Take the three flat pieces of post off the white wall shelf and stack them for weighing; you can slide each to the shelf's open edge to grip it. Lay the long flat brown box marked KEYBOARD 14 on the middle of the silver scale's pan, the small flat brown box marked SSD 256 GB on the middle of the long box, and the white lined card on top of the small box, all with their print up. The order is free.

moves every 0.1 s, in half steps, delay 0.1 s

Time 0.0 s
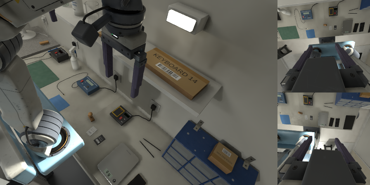C548 R497568316500600500573500432080e435543313 L423568397500600500573500432080e364543376

hold
R501506506504504500500
R505514518510510501497
R508524532520516503500
R513532545527522504497
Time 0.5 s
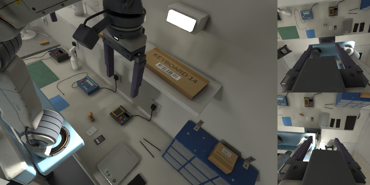C548 R498571320499600508568506427076e435543313 L423568397500600500573500432080e364543376

R517538552532528505500
R519538556534530504500
R520536555534530504500
R522532554534530504496
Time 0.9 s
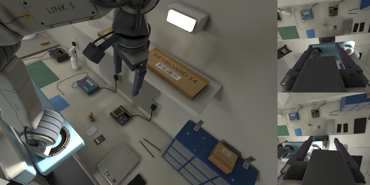C548 R501577328499597525556521420076e434543313 L423568397500600500573500432080e364543376

R523528551534530504500
R524526548534530504500
R525524546534530504500
R526522545534530504496
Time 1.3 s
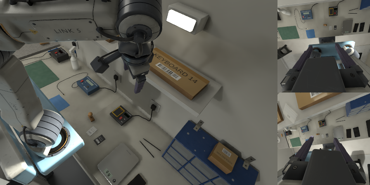C548 R505582337503589545540540417072e432543313 L423568397500600500573500432080e364543376

R528518539534530504500
R529516537534530504500
R529512532534530504500
R528512530534530504496
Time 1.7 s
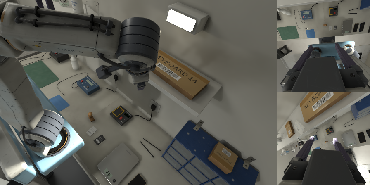C548 R510585344510578561523558422068e431543313 L423568397500600500573500432080e364543376

R529510528534530504500
R530508522534530504500
R531504520534530504500
R531504515534530504497
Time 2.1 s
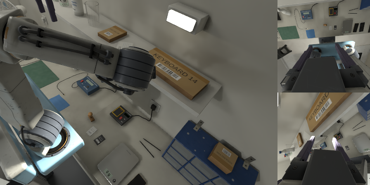C548 R516587348521565573508574433064e430543313 L423568397500600500573500432080e364543376

R528502510534530504507
R528502505534530504500
R528500501534530504500
R527500499534530504496
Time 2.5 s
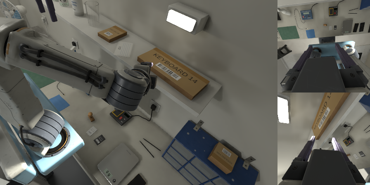C548 R521587350533549581495586450061e429543313 L423568397500600500573500432080e364543376

R531496503534530504500
R542492514534530504500
R555488539527524504500
R568490568517516502500
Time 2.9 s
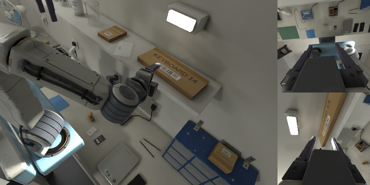C548 R528586352547533582485594470057e429543313 L423568397500600500573500432080e364543376

R576494591
R577502601
R574508599
R565510592
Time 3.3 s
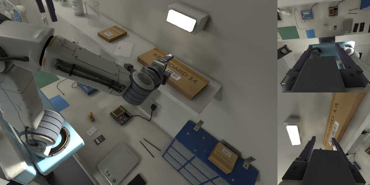C548 R541586368549531581484595473057e440544313 L423568397500600500573500432080e364543376

R553510574
R538506554
R524504532
R511500517
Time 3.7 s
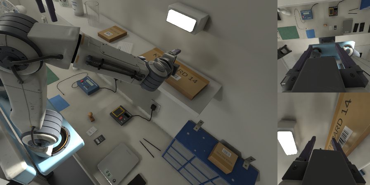C548 R549587379549531581484595473057e449545316 L423568397500600500573500432080e364543376

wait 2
R500500500
hold
R500504500
R500506500
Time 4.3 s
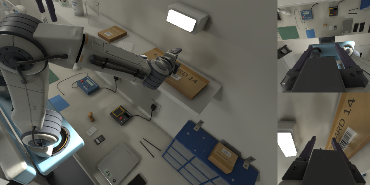C548 R550587380549531581484595473057e450545316 L423568397500600500573500432080e364543376

R502510499
R502510499
R502512499
R500510500
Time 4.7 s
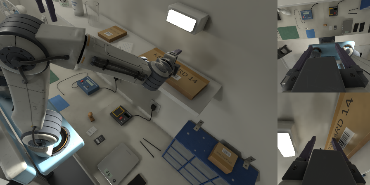C548 R550589380549531581484595473057e450545316 L423568397500600500573500432080e364543376

R500510500
R500510500
R500500500
hold
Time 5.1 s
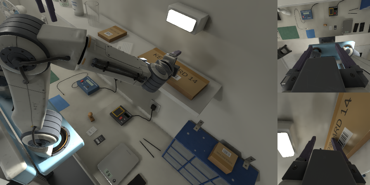C548 R550590380549530581484595474056e451545316 L423568397500600500573500432080e364543376

hold
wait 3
R500504500
R497506499501500502500
R489506488
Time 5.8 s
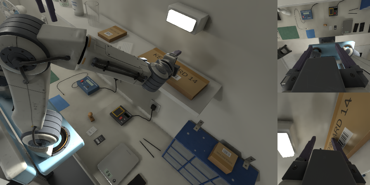C548 R550590380549531581484595474056e451545316 L423568397500600500573500432080e364543376

R476506477
R463506461
R455506454498500501500
R451506447
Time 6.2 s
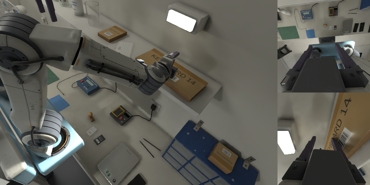C548 R545590374550530581484595475056e445544314 L423568397500600500573500432080e364543376

R448506446
R455506450
R462504459
R477498474
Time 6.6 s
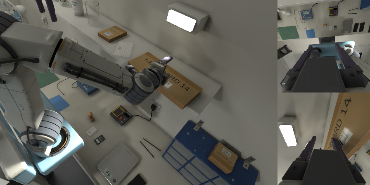C548 R537590366550530581484595474056e437543313 L423568397500600500573500432080e364543376

R484490483
R483486473502500499500
R470486453507500496500
R460492435511500494500
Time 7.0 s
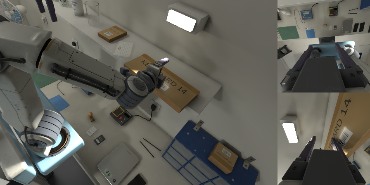C548 R534588362550530582484595475057e433543313 L423568397500600500573500432080e364543376

R458496430512500493500
R458500431513500491500
R460510435515500490500
R469532451518500488500
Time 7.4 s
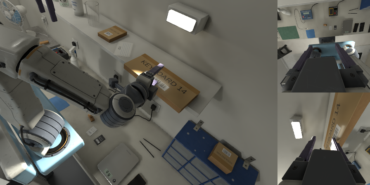C548 R527588350551521583489598482057e430543313 L423568397500600500573500432080e364543376

R481552469521498489500
R492562486521498489500
R500560496519500490500
R501548502515500490500
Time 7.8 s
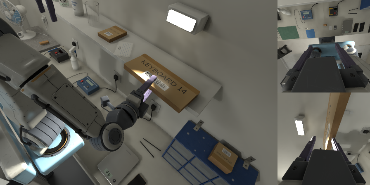C548 R523597344551507585496600494057e441544309 L423568397500600500573500432080e364543376

R503534505511500494500
R502518504505500497500
hold
hold
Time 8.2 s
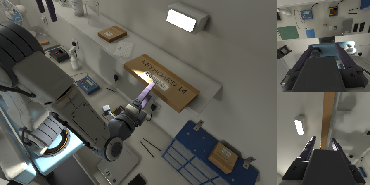C548 R524602345552500586500600500057e448545307 L423568397500600500573500432080e364543376

hold
R511500521
R522500540500500500493
R530500556
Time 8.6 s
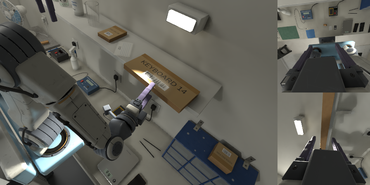C548 R525602348552500586500600500055e449545307 L423568397500600500573500432080e364543376

R531500554
R522500536
hold
hold
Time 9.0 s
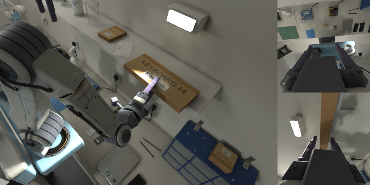C548 R530602355552500586499600500050e451546309 L423568397500600500573500432080e364543376

R500498500499500498460
R500498500500500500460
R500498500500500500460
hold
R500500500
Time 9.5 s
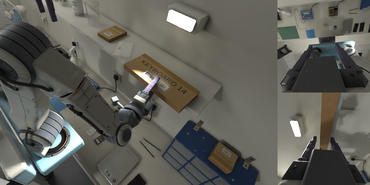C548 R530602355552500586500600500025e451545309 L423568397500600500573500432080e364543376

R500500500500500500475
hold
R500494500
R500488500
R500480500
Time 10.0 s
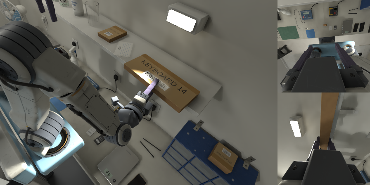C548 R530601355552501586499600500025e450545309 L423568397500600500573500432080e364543376

R500474500
R500480500
hold
hold
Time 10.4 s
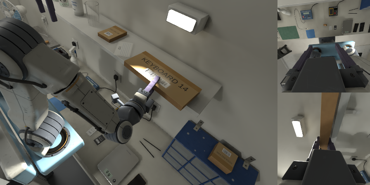C548 R530598355552501586499600500025e447545310 L423568397500600500573500432080e364543376

hold
R489496476
R479494452498500501500
R467492418496500502500
R459494399495500503500
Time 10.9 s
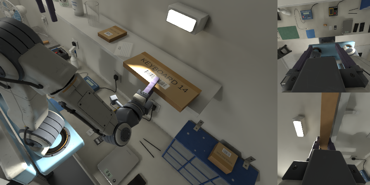C548 R528598350552501586499600499025e445544309 L423568397500600500573500432080e364543376

R454500386495500503500
R454512386495500503500
R462546405495500503500
R471580429495500503500
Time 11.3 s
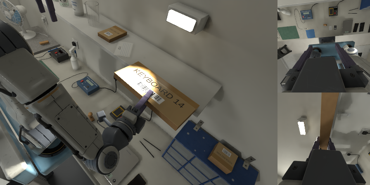C548 R520599330552506585497600495025e444544304 L423568397500600500573500432080e364543376

R478610460494498506500
R481624481493498508500
R481630494491498509500
R481630499490498510500
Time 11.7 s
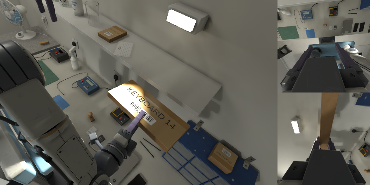C548 R515621323551512585493599490025e456549292 L423568397500600500573500432080e364543376

R479630500490498510500
R479630500491498512500
R480630502492498511500
R480630502492498511500
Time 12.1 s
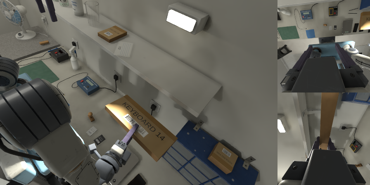C548 R512644323549520585487598484025e469560280 L423568397500600500573500432080e364543376

R479630500490498510500
R479630500490500510500
R479630500490500510500
R479630500491498509500
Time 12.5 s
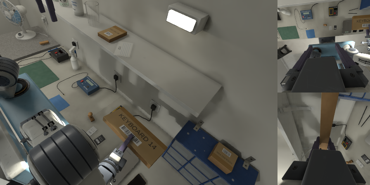C548 R509665323547527584482596479025e481577268 L423568397500600500573500432080e364543376

R479630500490498510500
R479630500490498510500
R479630500491498512500
R479628500492498511500
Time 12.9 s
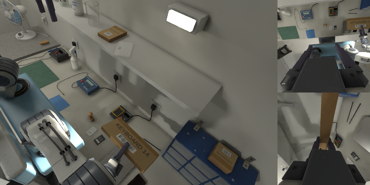C548 R506688323544535583476593473025e489597260 L423568397500600500573500432080e364543376

R481628499491498509500
R481628499491500509500
R483630498491500509500
R486628499
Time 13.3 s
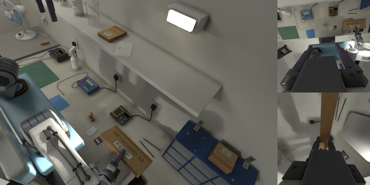C548 R502711323541541581471590469025e492617257 L423568397500600500573500432080e364543376

R491618500496498505500
R496602500
R498578501498500501500
R498554501
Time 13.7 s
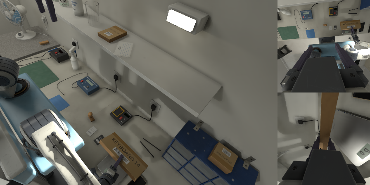C548 R501733323539545581468589466025e492635257 L423568397500600500573500432080e364543376

R499528498
hold
hold
hold
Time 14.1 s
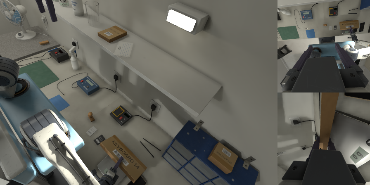C548 R501737323539545580468589466025e491639257 L423568397500600500573500432080e364543376

R500500500
R500504500500500500500
R497506499
R496508497
R498510496500500500500
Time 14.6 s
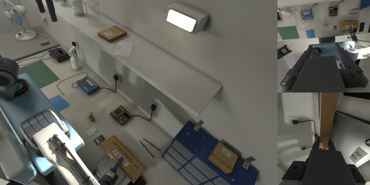C548 R500738323539545580468588466025e491639257 L423568397500600500573500432080e364543376

R498510496
R499510498
R498510501
R500510500
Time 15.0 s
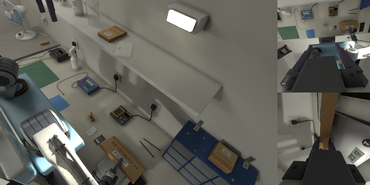C548 R500740322539545580468589466024e490641257 L423568397500600500573500432080e364543376

R500498500500500500500
hold
hold
R500498500
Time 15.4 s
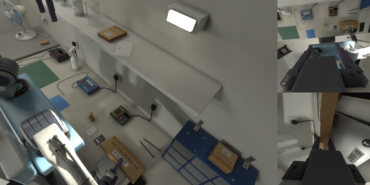C548 R500740322539545580468589466024e491641257 L423568397500600500573500432080e364543376

R500500500500500500500
hold
R500500500498500501531
hold
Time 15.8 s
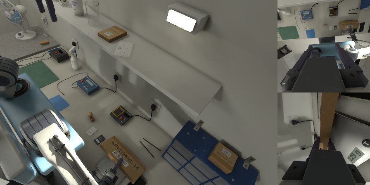C548 R500740322539545580468588466043e491641257 L423568397500600500573500432080e364543376

hold
hold
hold
R500508500492500507500
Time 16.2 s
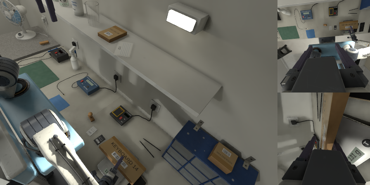C548 R500740322539546580467588465056e491641257 L423568397500600500573500432080e364543376

R499518498482500517500
R497526499474500523500
R496528497473500526500
R487520489479500520500
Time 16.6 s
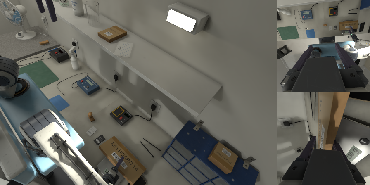C548 R500744322533560573458579455056e496636262 L423568397500600500573500432080e364543376

R479510477
R472502470
R472500470
R473500471
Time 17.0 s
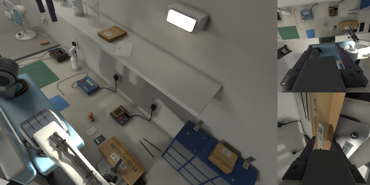C548 R495745317530565570454574451056e494634258 L423568397500600500573500432080e364543376

R475498475
R478488476
R480476479
R485476485
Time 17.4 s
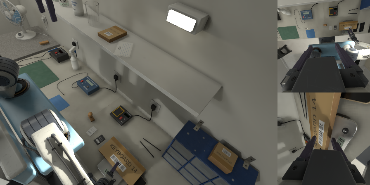C548 R492744314530565570454574451055e488632252 L423568397500600500573500432080e364543376

hold
hold
hold
R498474496 L494502514
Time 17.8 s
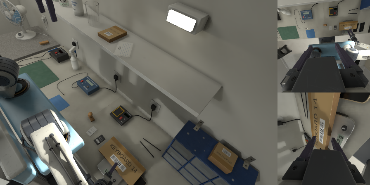C548 R491742313530565570454574451055e487631251 L423568397500600500573500432080e364543376

R497444495500498500500 L490506528
R499412498497490499500 L482510546
R498396505495478498500 L475512559
R501404518490468499500 L470514566
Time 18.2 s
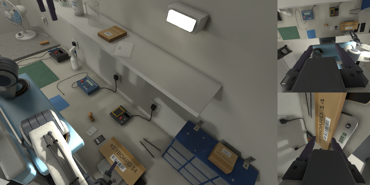C548 R491729312526566571457573447055e487616252 L420570404500600500573500432080e364543376

R500422525489460497500 L465514566
R501438531487456498500 L459512563
R502446533487454498500 L456512562
R501446536486456496500 L453510560
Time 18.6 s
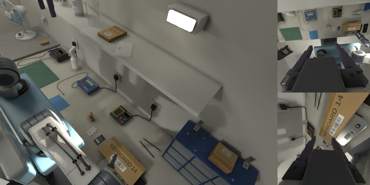C548 R491715318507572569476569431055e494599266 L413572417500600499573499432080e363543375

R502446538486456496500 L451510556
R501446540484456495500 L448508555
R501444545484456495500 L447508554
R501444547483458493500 L452508551
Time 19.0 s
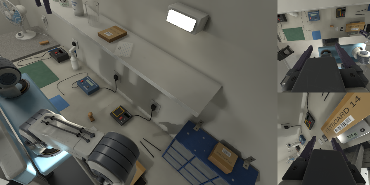C548 R491705325491579561498561421055e497584284 L404574427500600499573499432080e364543375

R502442549483458493500 L458508543
R499440553482458492500 L468506533
R497436558481458490500 L477504524
R494434565482460487500 L487502514
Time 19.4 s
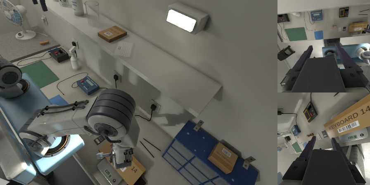C548 R491695335482586548522551417055e491569303 L398575433500600500573500432080e364543376

R491432568483460486500
R487430573483460484500
R482430576483460482500
R476428577485462481500
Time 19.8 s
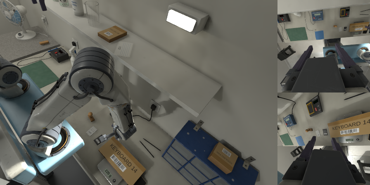C548 R489684346480592535544540420055e476557320 L398575433500600500573500432080e364543376

R470426580486462478500
R464422581489462476500
R457422580491462475500
R450422577495464473500
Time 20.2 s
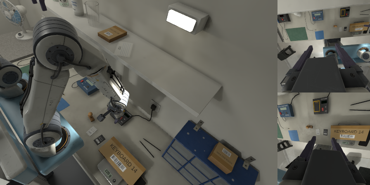C548 R483670360487596523567526430055e456548326 L398575433500600500573500432080e364543376

R448424571496464472500
R445424566498464471500
R445426562498464471500
R446428556501466472500
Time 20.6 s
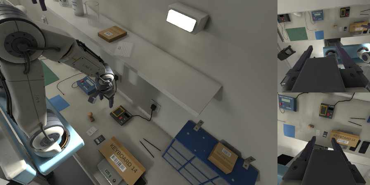C548 R473655374502598519586508449055e438544320 L398575433500600500573500432080e364543376

R448430551503466471500
R451434544504466470500
R456436540503466469500
R461438537503466469500
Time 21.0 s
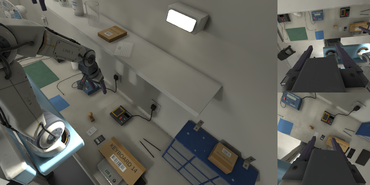C548 R464644382517596522594491468055e431543311 L398575433500600500573500432080e364543376

R467440536505466468500
R474442532505468468500
R479444532505468468500
R485444531504470466500
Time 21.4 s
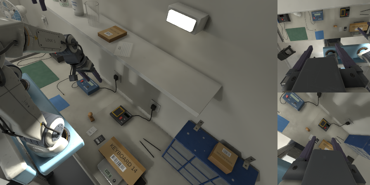C548 R460634387529591529596475485055e430544304 L398575433500600500573500432080e364543376

R489444533504470466500
R493446533503470464500
R496446534503472464500
R498444535505472463500
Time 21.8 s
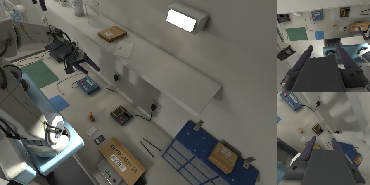C548 R458625393542583537589454501055e432544301 L398575433500600500573500432080e364543376

R499444537504472461500
R499442539504474461500
R497442540504474461500
R497440540504476461500
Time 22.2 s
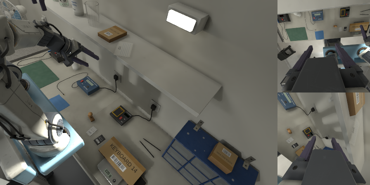C548 R458615399553571547575435513055e433544302 L398575433500600500573500432080e364543376

R495440541505476459500
R493438542505478459500
R490438544505478459500
R487434543505478459500
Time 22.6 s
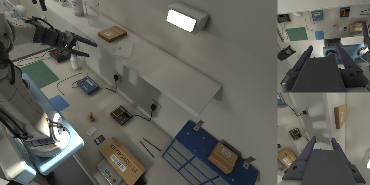C548 R457604407562555556554418521055e434544304 L398575433500600500573500432080e364543376

R486432546507478458500
R492428557508478459500
R505430568507480462500
R533444582505486472500
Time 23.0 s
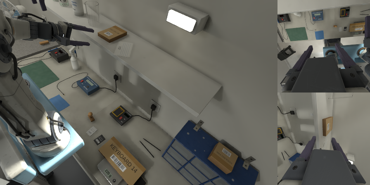C548 R456590418565535567526406523055e433543308 L398575433500600500573500432080e364543376

R558464591503492485500
R580486598502496492500
R586500597
R584510589
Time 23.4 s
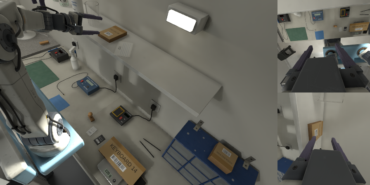C548 R468587433565531569521405523055e431544320 L398575433500600500573500432080e364543376

R573512576
R556510558
R538506541
R520504521
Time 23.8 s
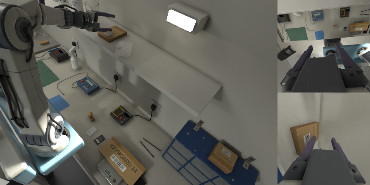C548 R479589445565531569521405523055e433545331 L398575433500600500573500432080e364543376

R509502509
hold
hold
hold
R499506498
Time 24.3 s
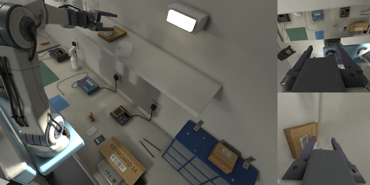C548 R480589446565531570521405522055e433546332 L398575433500600500573500432080e364543376

R499514498
R499516498
R499514498501502502500
R490508490
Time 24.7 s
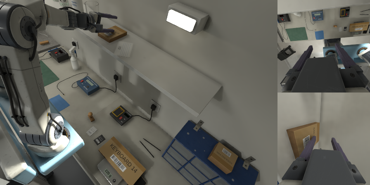C548 R480591446565531569521405522055e433546333 L398575433500600500573500432080e364543376

R480506479
R468506465498500501500
R462506459
R459506454
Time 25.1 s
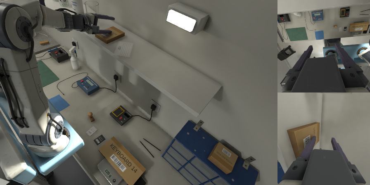C548 R475591441565530569521405522055e432545329 L398575433500600500573500432080e364543376

R456504453
R461506457
R468504465
R480496476
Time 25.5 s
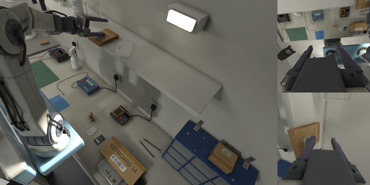C548 R468591434565530569521405522055e431544322 L398575433500600500573500432080e364543376

R488488486
R479486477504500498500
R462488459508500493500
R450492445509500491500
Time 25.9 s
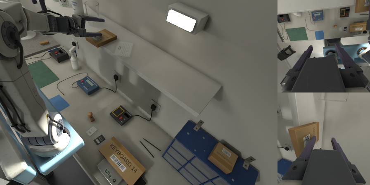C548 R464590429566529570520404521055e431543317 L398575433500600500573500432080e364543376

R446494443510500490500
R447500444510500490500
R452510449512500489500
R465530460517500484500
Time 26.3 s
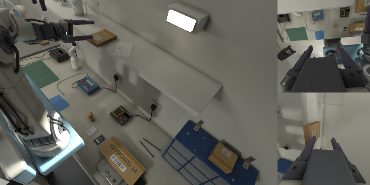C548 R455590419567520571514402514055e432543312 L398575433500600500573500432080e364543376

R477550474520500482500
R488560491518500483500
R497556499516500487500
R504544503510500490500
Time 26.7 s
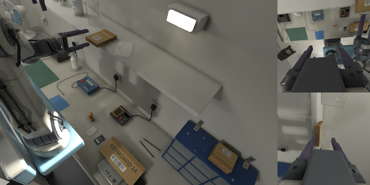C548 R452599416568505573504400503055e428544322 L398575433500600500573500432080e364543376

R504532503508500493500
R501518502
hold
hold
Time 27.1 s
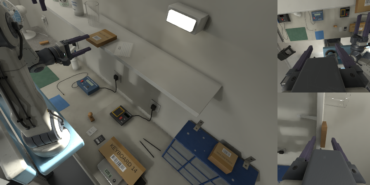C548 R452603416569500573501400500055e425545328 L398575433500600500573500432080e364543376

hold
R514500513499500498500
R525500525499500498489
R532500535
R531500533
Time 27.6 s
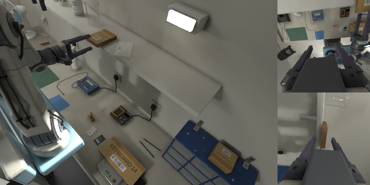C548 R455603419569500573500400500055e426545330 L398575433500600500573500432080e364543376

R521500523
hold
R502500504
R500498500500500500460
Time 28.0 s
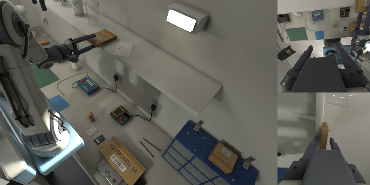C548 R458603423569500573500400500044e427546332 L398575433500600500573500432080e364543376

R500500500500500500460
R500500500500500500481
hold
R500498500
R500494500
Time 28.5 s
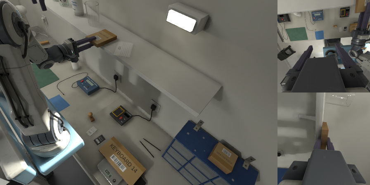C548 R458603423569500573500400500019e427546332 L398575433500600500573500432080e364543376

R500488500
R500480500
R500476500
R500480500
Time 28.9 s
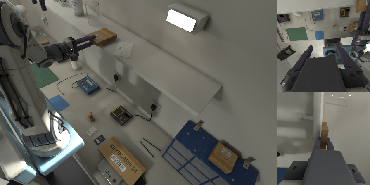C548 R458600423569500573500400500019e427545330 L398575433500600500573500432080e364543376

hold
hold
hold
R503498485502508499500
R505498468500518500500
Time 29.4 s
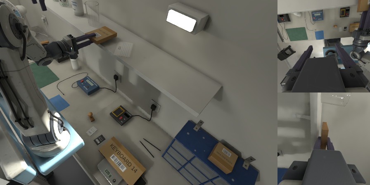C548 R458599423569500573500400500019e427545329 L398575433500600500573500432080e364543376

R508498448500530500500
R511496435499538503500
R513496427499544503500
R514496424499546503500
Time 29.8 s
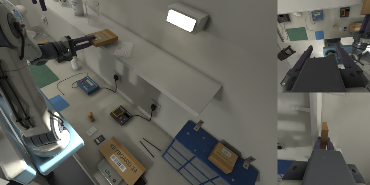C548 R460598414581501559501400500019e426545328 L398575433500600500573500432080e364543376

R513498423499548503500
R511498424499548503500
R508498423499548503500
R508496423499546503500
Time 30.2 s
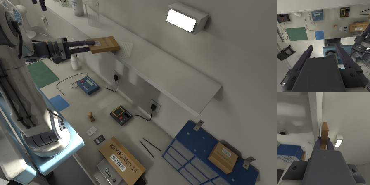C548 R462598400594503534503400500019e424546330 L398575433500600500573500432080e364543376

R508496423499546503500
R509498420499546503500
R510506417499546503500
R514520413499546503500
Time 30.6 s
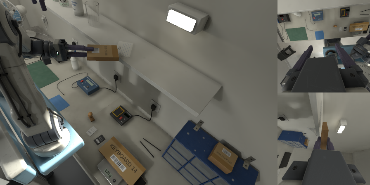C548 R464598384600505503505400500019e423546332 L398575433500600500573500432080e364543376

R522550418500538504500
R530580425501530506500
R536606435502524508500
R537616442504522512500
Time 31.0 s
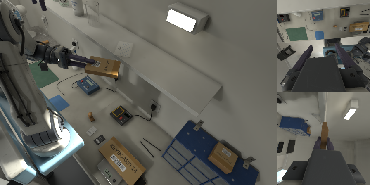C548 R467607372598508484508400498019e422548338 L398575433500600500573500432080e364543376

R536620449505520513500
R537622451505520513500
R537622451507520512500
R537622451508520514500
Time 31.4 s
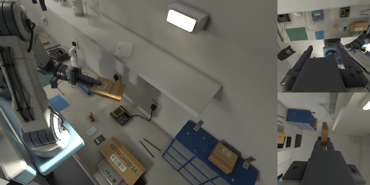C548 R474629363595515472514401494019e422554352 L398575433500600500573500432080e364543376

R535622451506520515500
R535622451506522515500
R533622452505522513500
R535622451505520513500
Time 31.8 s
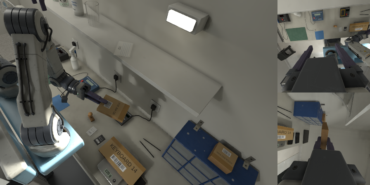C548 R481651354589523461520403488019e426565369 L398575433500600500573500432080e364543376

R535620451505520513500
R536622453508520514500
R534622454508520514500
R533622452508520514500
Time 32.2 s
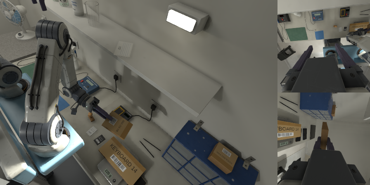C548 R488675345580533450527405481019e437581382 L398575433500600500573500432080e364543376

R533620452505520513500
R533620452505520513500
R533622455505520513500
R531622456507520512500
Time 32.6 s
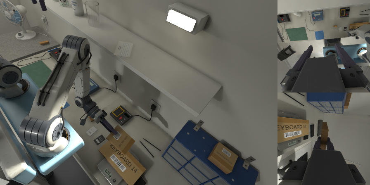C548 R493694337572539442531408475019e453600388 L398575433500600500573500432080e364543376

R527624462506516511500
R522624470505512509500
R515618481504508507500
R508604489
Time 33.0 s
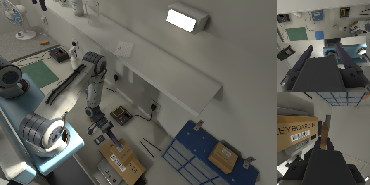C548 R498716331563545437533411470019e466619388 L398575433500600500573500432080e364543376

R503580496
R500556500
R498530501
hold
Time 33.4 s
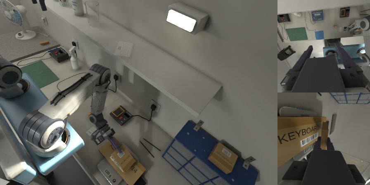C548 R498731330562546436534411469019e467630387 L398575433500600500573500432080e364543376

R500502500
hold
hold
R499504503500502500500
R497510504
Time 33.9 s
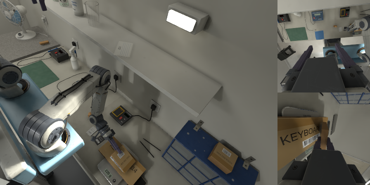C548 R498731330562547436534412468019e467630387 L398575433500600500573500432080e364543376

R497512504
R498508501500500500532
R498504501
hold
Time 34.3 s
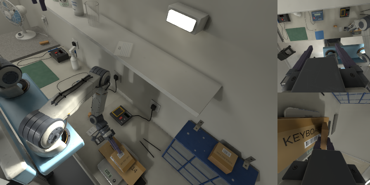C548 R498733330561547436534412468040e467632387 L398575433500600500573500432080e364543376

hold
R500502500501500502500
R500514500508500511500
R499526503518500520500
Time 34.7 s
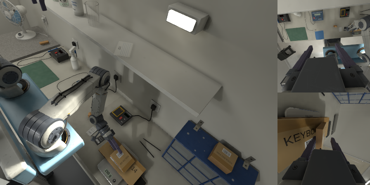C548 R498733331561547436535412468051e467632387 L398575433500600500573500432080e364543376

R497534504526500527500
R493536504526500527500
R487524509518500520500
R481512515
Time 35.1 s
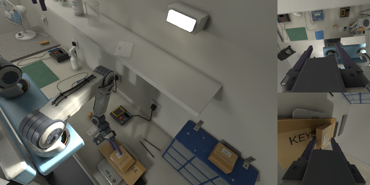C548 R497739331553564444547423456051e474627384 L398575433500600500573500432080e364543376

R477502521
R477500521
R481500519
R482498517
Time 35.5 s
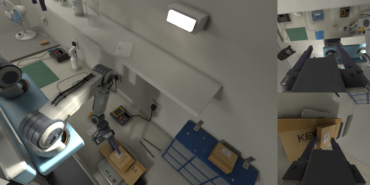C548 R494740335551567446549426455051e469626386 L398575433500600500573500432080e364543376

R482486517
R482476517
R486478512
hold
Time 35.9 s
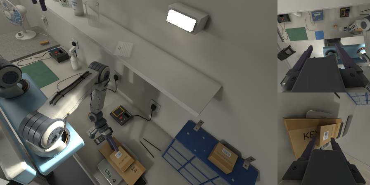C548 R490737338551567446549426455051e465623388 L398575433500600500573500432080e364543376

R498496501
hold
hold
R498476501500500500505
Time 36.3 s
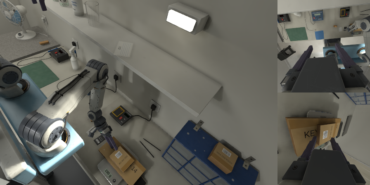C548 R490736338551567446549426455051e464622389 L398575433500600500573500432080e364543376

R496448505
R491414514499498498500
R487394523500496496500
R484382534499490494500
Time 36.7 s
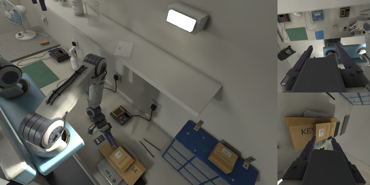C548 R489724340552566446549425455056e461610388 L398575433500600500573500432080e364543376

R482380542498486492500
R480382547495484491500
R478384553494482489500
R479384554494480489500
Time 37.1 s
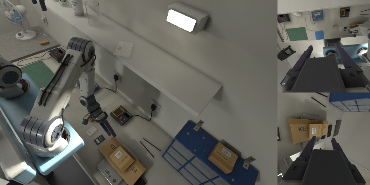C548 R485700350562562451549422462056e448589385 L398575433500600500573500432080e364543376

R478384555496480488500
R478384555496480488500
R478384555496480488500
R479384557496482488500
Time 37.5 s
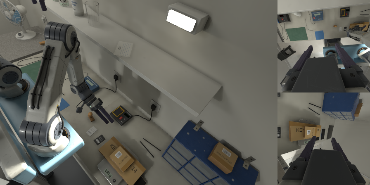C548 R481680359571557459548418470056e436573376 L398575433500600500573500432080e364543376

R479384557496482488500
R479384557496480488500
R479384557494480489500
R479382557494480489500
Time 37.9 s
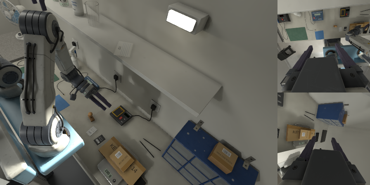C548 R477659370579551467546414477056e429560363 L398575433500600500573500432080e364543376

R477382558496480488500
R477382558495480487500
R477382558495480487500
R478382560495480487500
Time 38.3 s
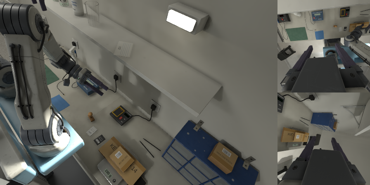C548 R473638380586545475543411485056e426553351 L398575433500600500573500432080e364543376

R478382560496480488500
R478382560498480488500
R478382560498480488500
R477382558498480488500
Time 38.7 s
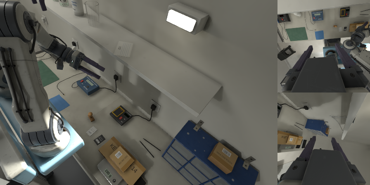C548 R469620389590540484539408491056e425549343 L398575433500600500573500432080e364543376

R477382558496482488500
R487382559496482488500
R501388561496482488500
R536408558497486490500
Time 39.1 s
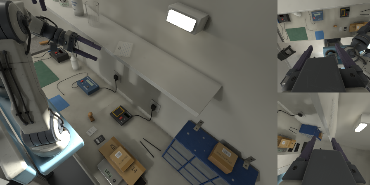C548 R467598400594533495533406498056e425548339 L398575433500600500573500432080e364543376

R572434554498490492500
R602466550
R614490543
R609506537
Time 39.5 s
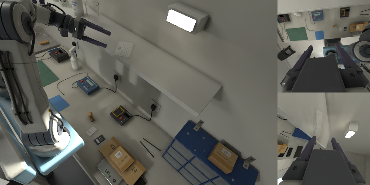C548 R482591408595531497531405499056e429548341 L398575433500600500573500432080e364543376

R599512531
R575512525
R553510519
R529506512
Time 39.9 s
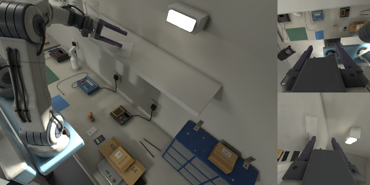C548 R497593413595531497531405499056e433550345 L398575433500600500573500432080e364543376

hold
hold
hold
R499508498
R499514498
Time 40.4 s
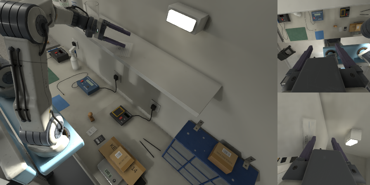C548 R498594413595531498531405499056e434550345 L398575433500600500573500432080e364543376

R499516498501498502500
R497514499
R491508491
R483506482
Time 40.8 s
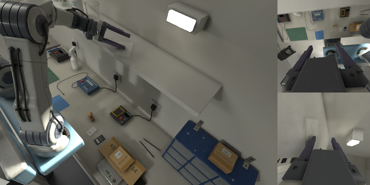C548 R498596413595531499531405499055e433550345 L398575433500600500573500432080e364543376

R473506471
R468504465
R468506465
R473504471498502501500
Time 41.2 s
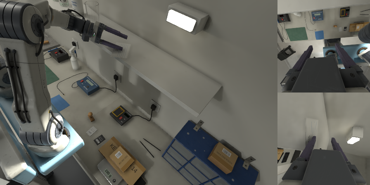C548 R493596408595531499531405499055e432548340 L398575433500600500573500432080e364543376

R482496480 L500498500
R486488487
R473486483498500496500
R451488476499500489500
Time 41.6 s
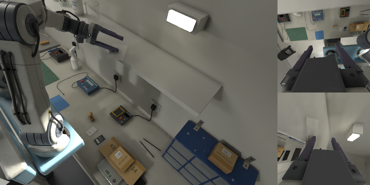C548 R490595405595531498531405499056e431547338 L398575433500600500573500432080e364543376

R434492470500500484500
R430494467501500481500
R438508474500502475500
R452526483499502469500
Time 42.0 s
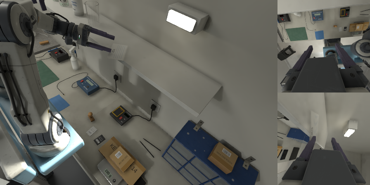C548 R478594399598519499519402499056e427547337 L398575433500600500573500432080e364543376

R471548493499500469500
R489560497499500473500
R501552497499500482500
R504538500499500489500
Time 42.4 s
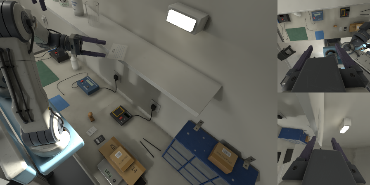C548 R474602398600503498503400500056e423551347 L398575433500600500573500432080e364543376

R504520500
hold
hold
hold
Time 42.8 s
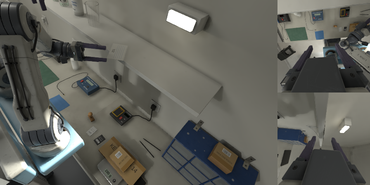C548 R475605398600500499500400500056e423552350 L398575433500600500573500432080e364543376

hold
R513500500
R525498500500502500471
R537498501
R535500502
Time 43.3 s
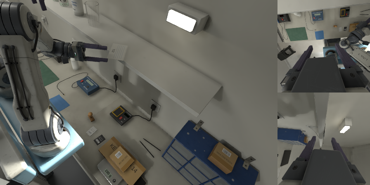C548 R478605398600500498500400500027e424552350 L398575433500600500573500432080e364543376

R525500500
hold
hold
R500500500500500500474
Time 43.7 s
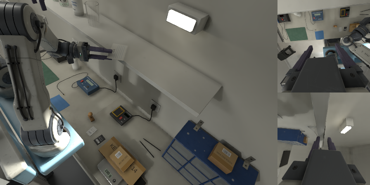C548 R482605398600500498500400500027e426552350 L398575433500600500573500432080e364543376

hold
hold
hold
hold
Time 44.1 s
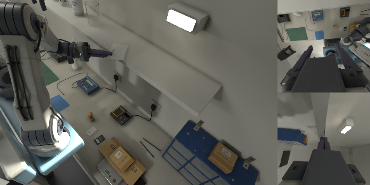C548 R482605398600500497500400500001e426552350 L398575433500600500573500432080e364543376

R500494500
R500488500
R500480500
R500476500
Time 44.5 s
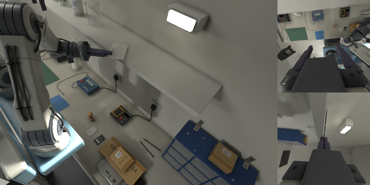C548 R482603398600500497500400500001e426552349 L398575433500600500573500432080e364543376

R500482500
R500490500
hold
hold
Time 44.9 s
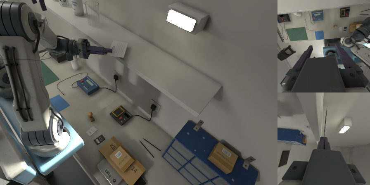C548 R482601399600500498500400500001e426551347 L398575433500600500573500432080e364543376

R482498480501508502500
R463496456502518504500
R439494429503530505500
R424494409502538508500
R418510399502542508500
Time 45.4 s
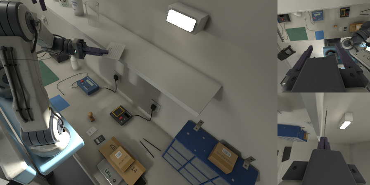C548 R473600388598503483503400499001e423550345 L398575433500600500573500432080e364543376

R424532400502540508500
R451568413502532508500
R482596428505524509500
R511614437506516511500
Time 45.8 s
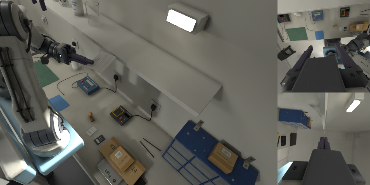C548 R463610373593508464507400496001e420552347 L398575433500600500573500432080e364543376

R528620442507512510500
R535620443508510511500
R537620442508510511500
R537618442508510514500
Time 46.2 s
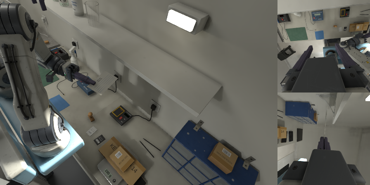C548 R467629364590514459512401492001e420557356 L398575433500600500573500432080e364543376

R535618443508510514500
R536616444509508513500
R536618444508508511500
R536618444508508511500
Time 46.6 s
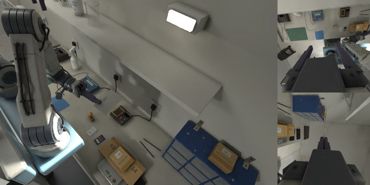C548 R474650354587522455518403486001e422565368 L398575433500600500573500432080e364543376

R536618444507508512500
R536616444509508513500
R535616443509510513500
R533618443509510513500
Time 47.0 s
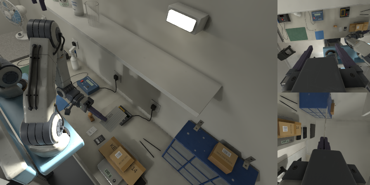C548 R481673342582531452524405480001e429581382 L398575433500600500573500432080e364543376

R534618445507508512500
R534618445508508511500
R536616444508508511500
R534618445508508511500
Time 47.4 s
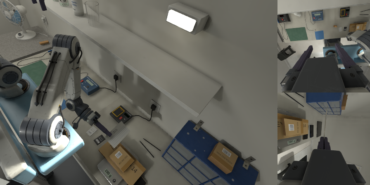C548 R487692334578537449528407475001e442601391 L398575433500600500573500432080e364543376

R533620448508508511500
R527622454508506511500
R523622463507506510500
R514616476
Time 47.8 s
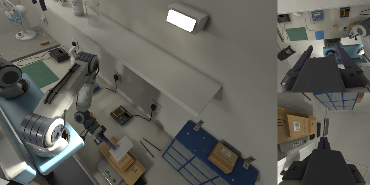C548 R493716324572545447533411469001e458623391 L398575433500600500573500432080e364543376

R507604487
R503580496
R501556497
R500532500
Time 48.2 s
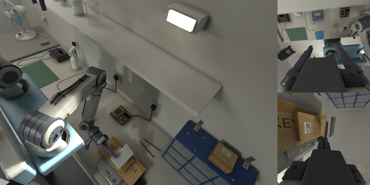C548 R494731322571546447533411468001e461638389 L398575433500600500573500432080e364543376

R500514500
hold
hold
R499504503501500502500
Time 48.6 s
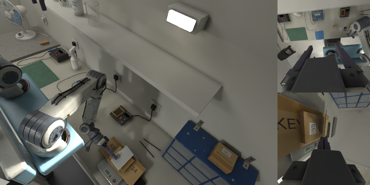C548 R494733322571546447534412468001e461639389 L398575433500600500573500432080e364543376

R499508503499500503500
R499510503
R500508500498500501521
R500504500500500500500
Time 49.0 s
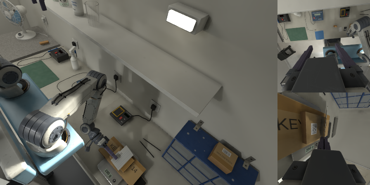C548 R494735323571547447535412468010e462640388 L398575433500600500573500432080e364543376

hold
hold
R500500500501500502500
R500504500509500509500
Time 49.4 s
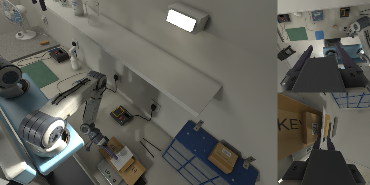C548 R494735323570547447535412468022e462640388 L398575433500600500573500432080e364543376

R500508500518500520500
R498512501526500527500
R496512502526500527500
R490508507518500520500
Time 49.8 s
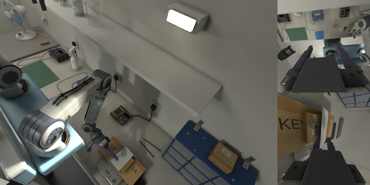C548 R494737323563563454546422457022e472634385 L398575433500600500573500432080e364543376

R484504513
R482500517
R482500517
R483500516
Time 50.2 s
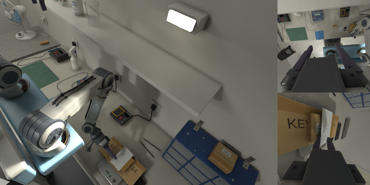C548 R491737325560567457550426455022e470631386 L398575433500600500573500432080e364543376

R484498513
R483486516
R483476516
R486478512
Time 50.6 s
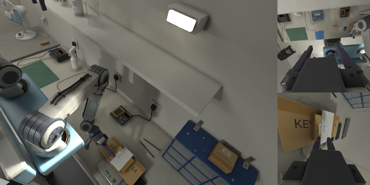C548 R488735328560567457549426455022e463629389 L398575433500600500573500432080e364543376

hold
R498496501
hold
hold
R492484507502500499505
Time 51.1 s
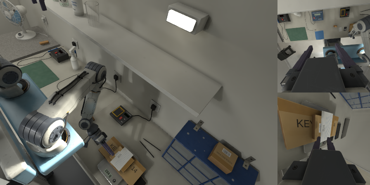C548 R487734329560567456549426455022e462627390 L398575433500600500573500432080e364543376

R483464511502500499523
R472440520
R466424525500500500526
R462416527
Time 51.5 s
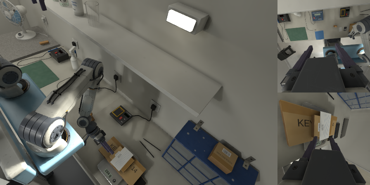C548 R484727331561567457549426454060e453617392 L398575433500600500573500432080e364543376

R462416527498500501509
R470432521
R480454513
R489478506
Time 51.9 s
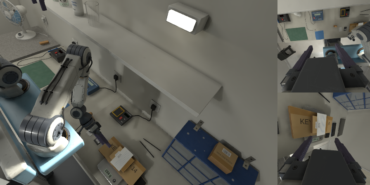C548 R478713336560567457550426454080e443602391 L398575433500600500573500432080e364543376

hold
hold
hold
hold
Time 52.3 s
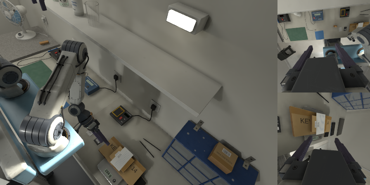C548 R477711336560567457550426455080e442600391 L398575433500600500573500432080e364543376

hold
hold
hold
hold
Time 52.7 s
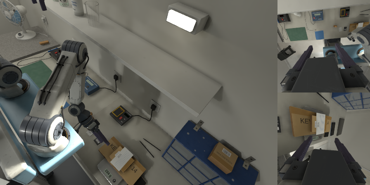C548 R477711336560567457550426455080e442600391 L398575433500600500573500432080e364543376

hold
hold
hold
hold
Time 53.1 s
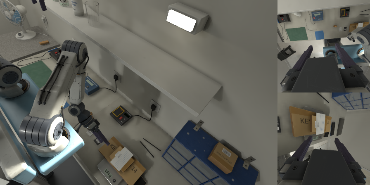C548 R477711336560567457550426455080e442600391 L398575433500600500573500432080e364543376

done
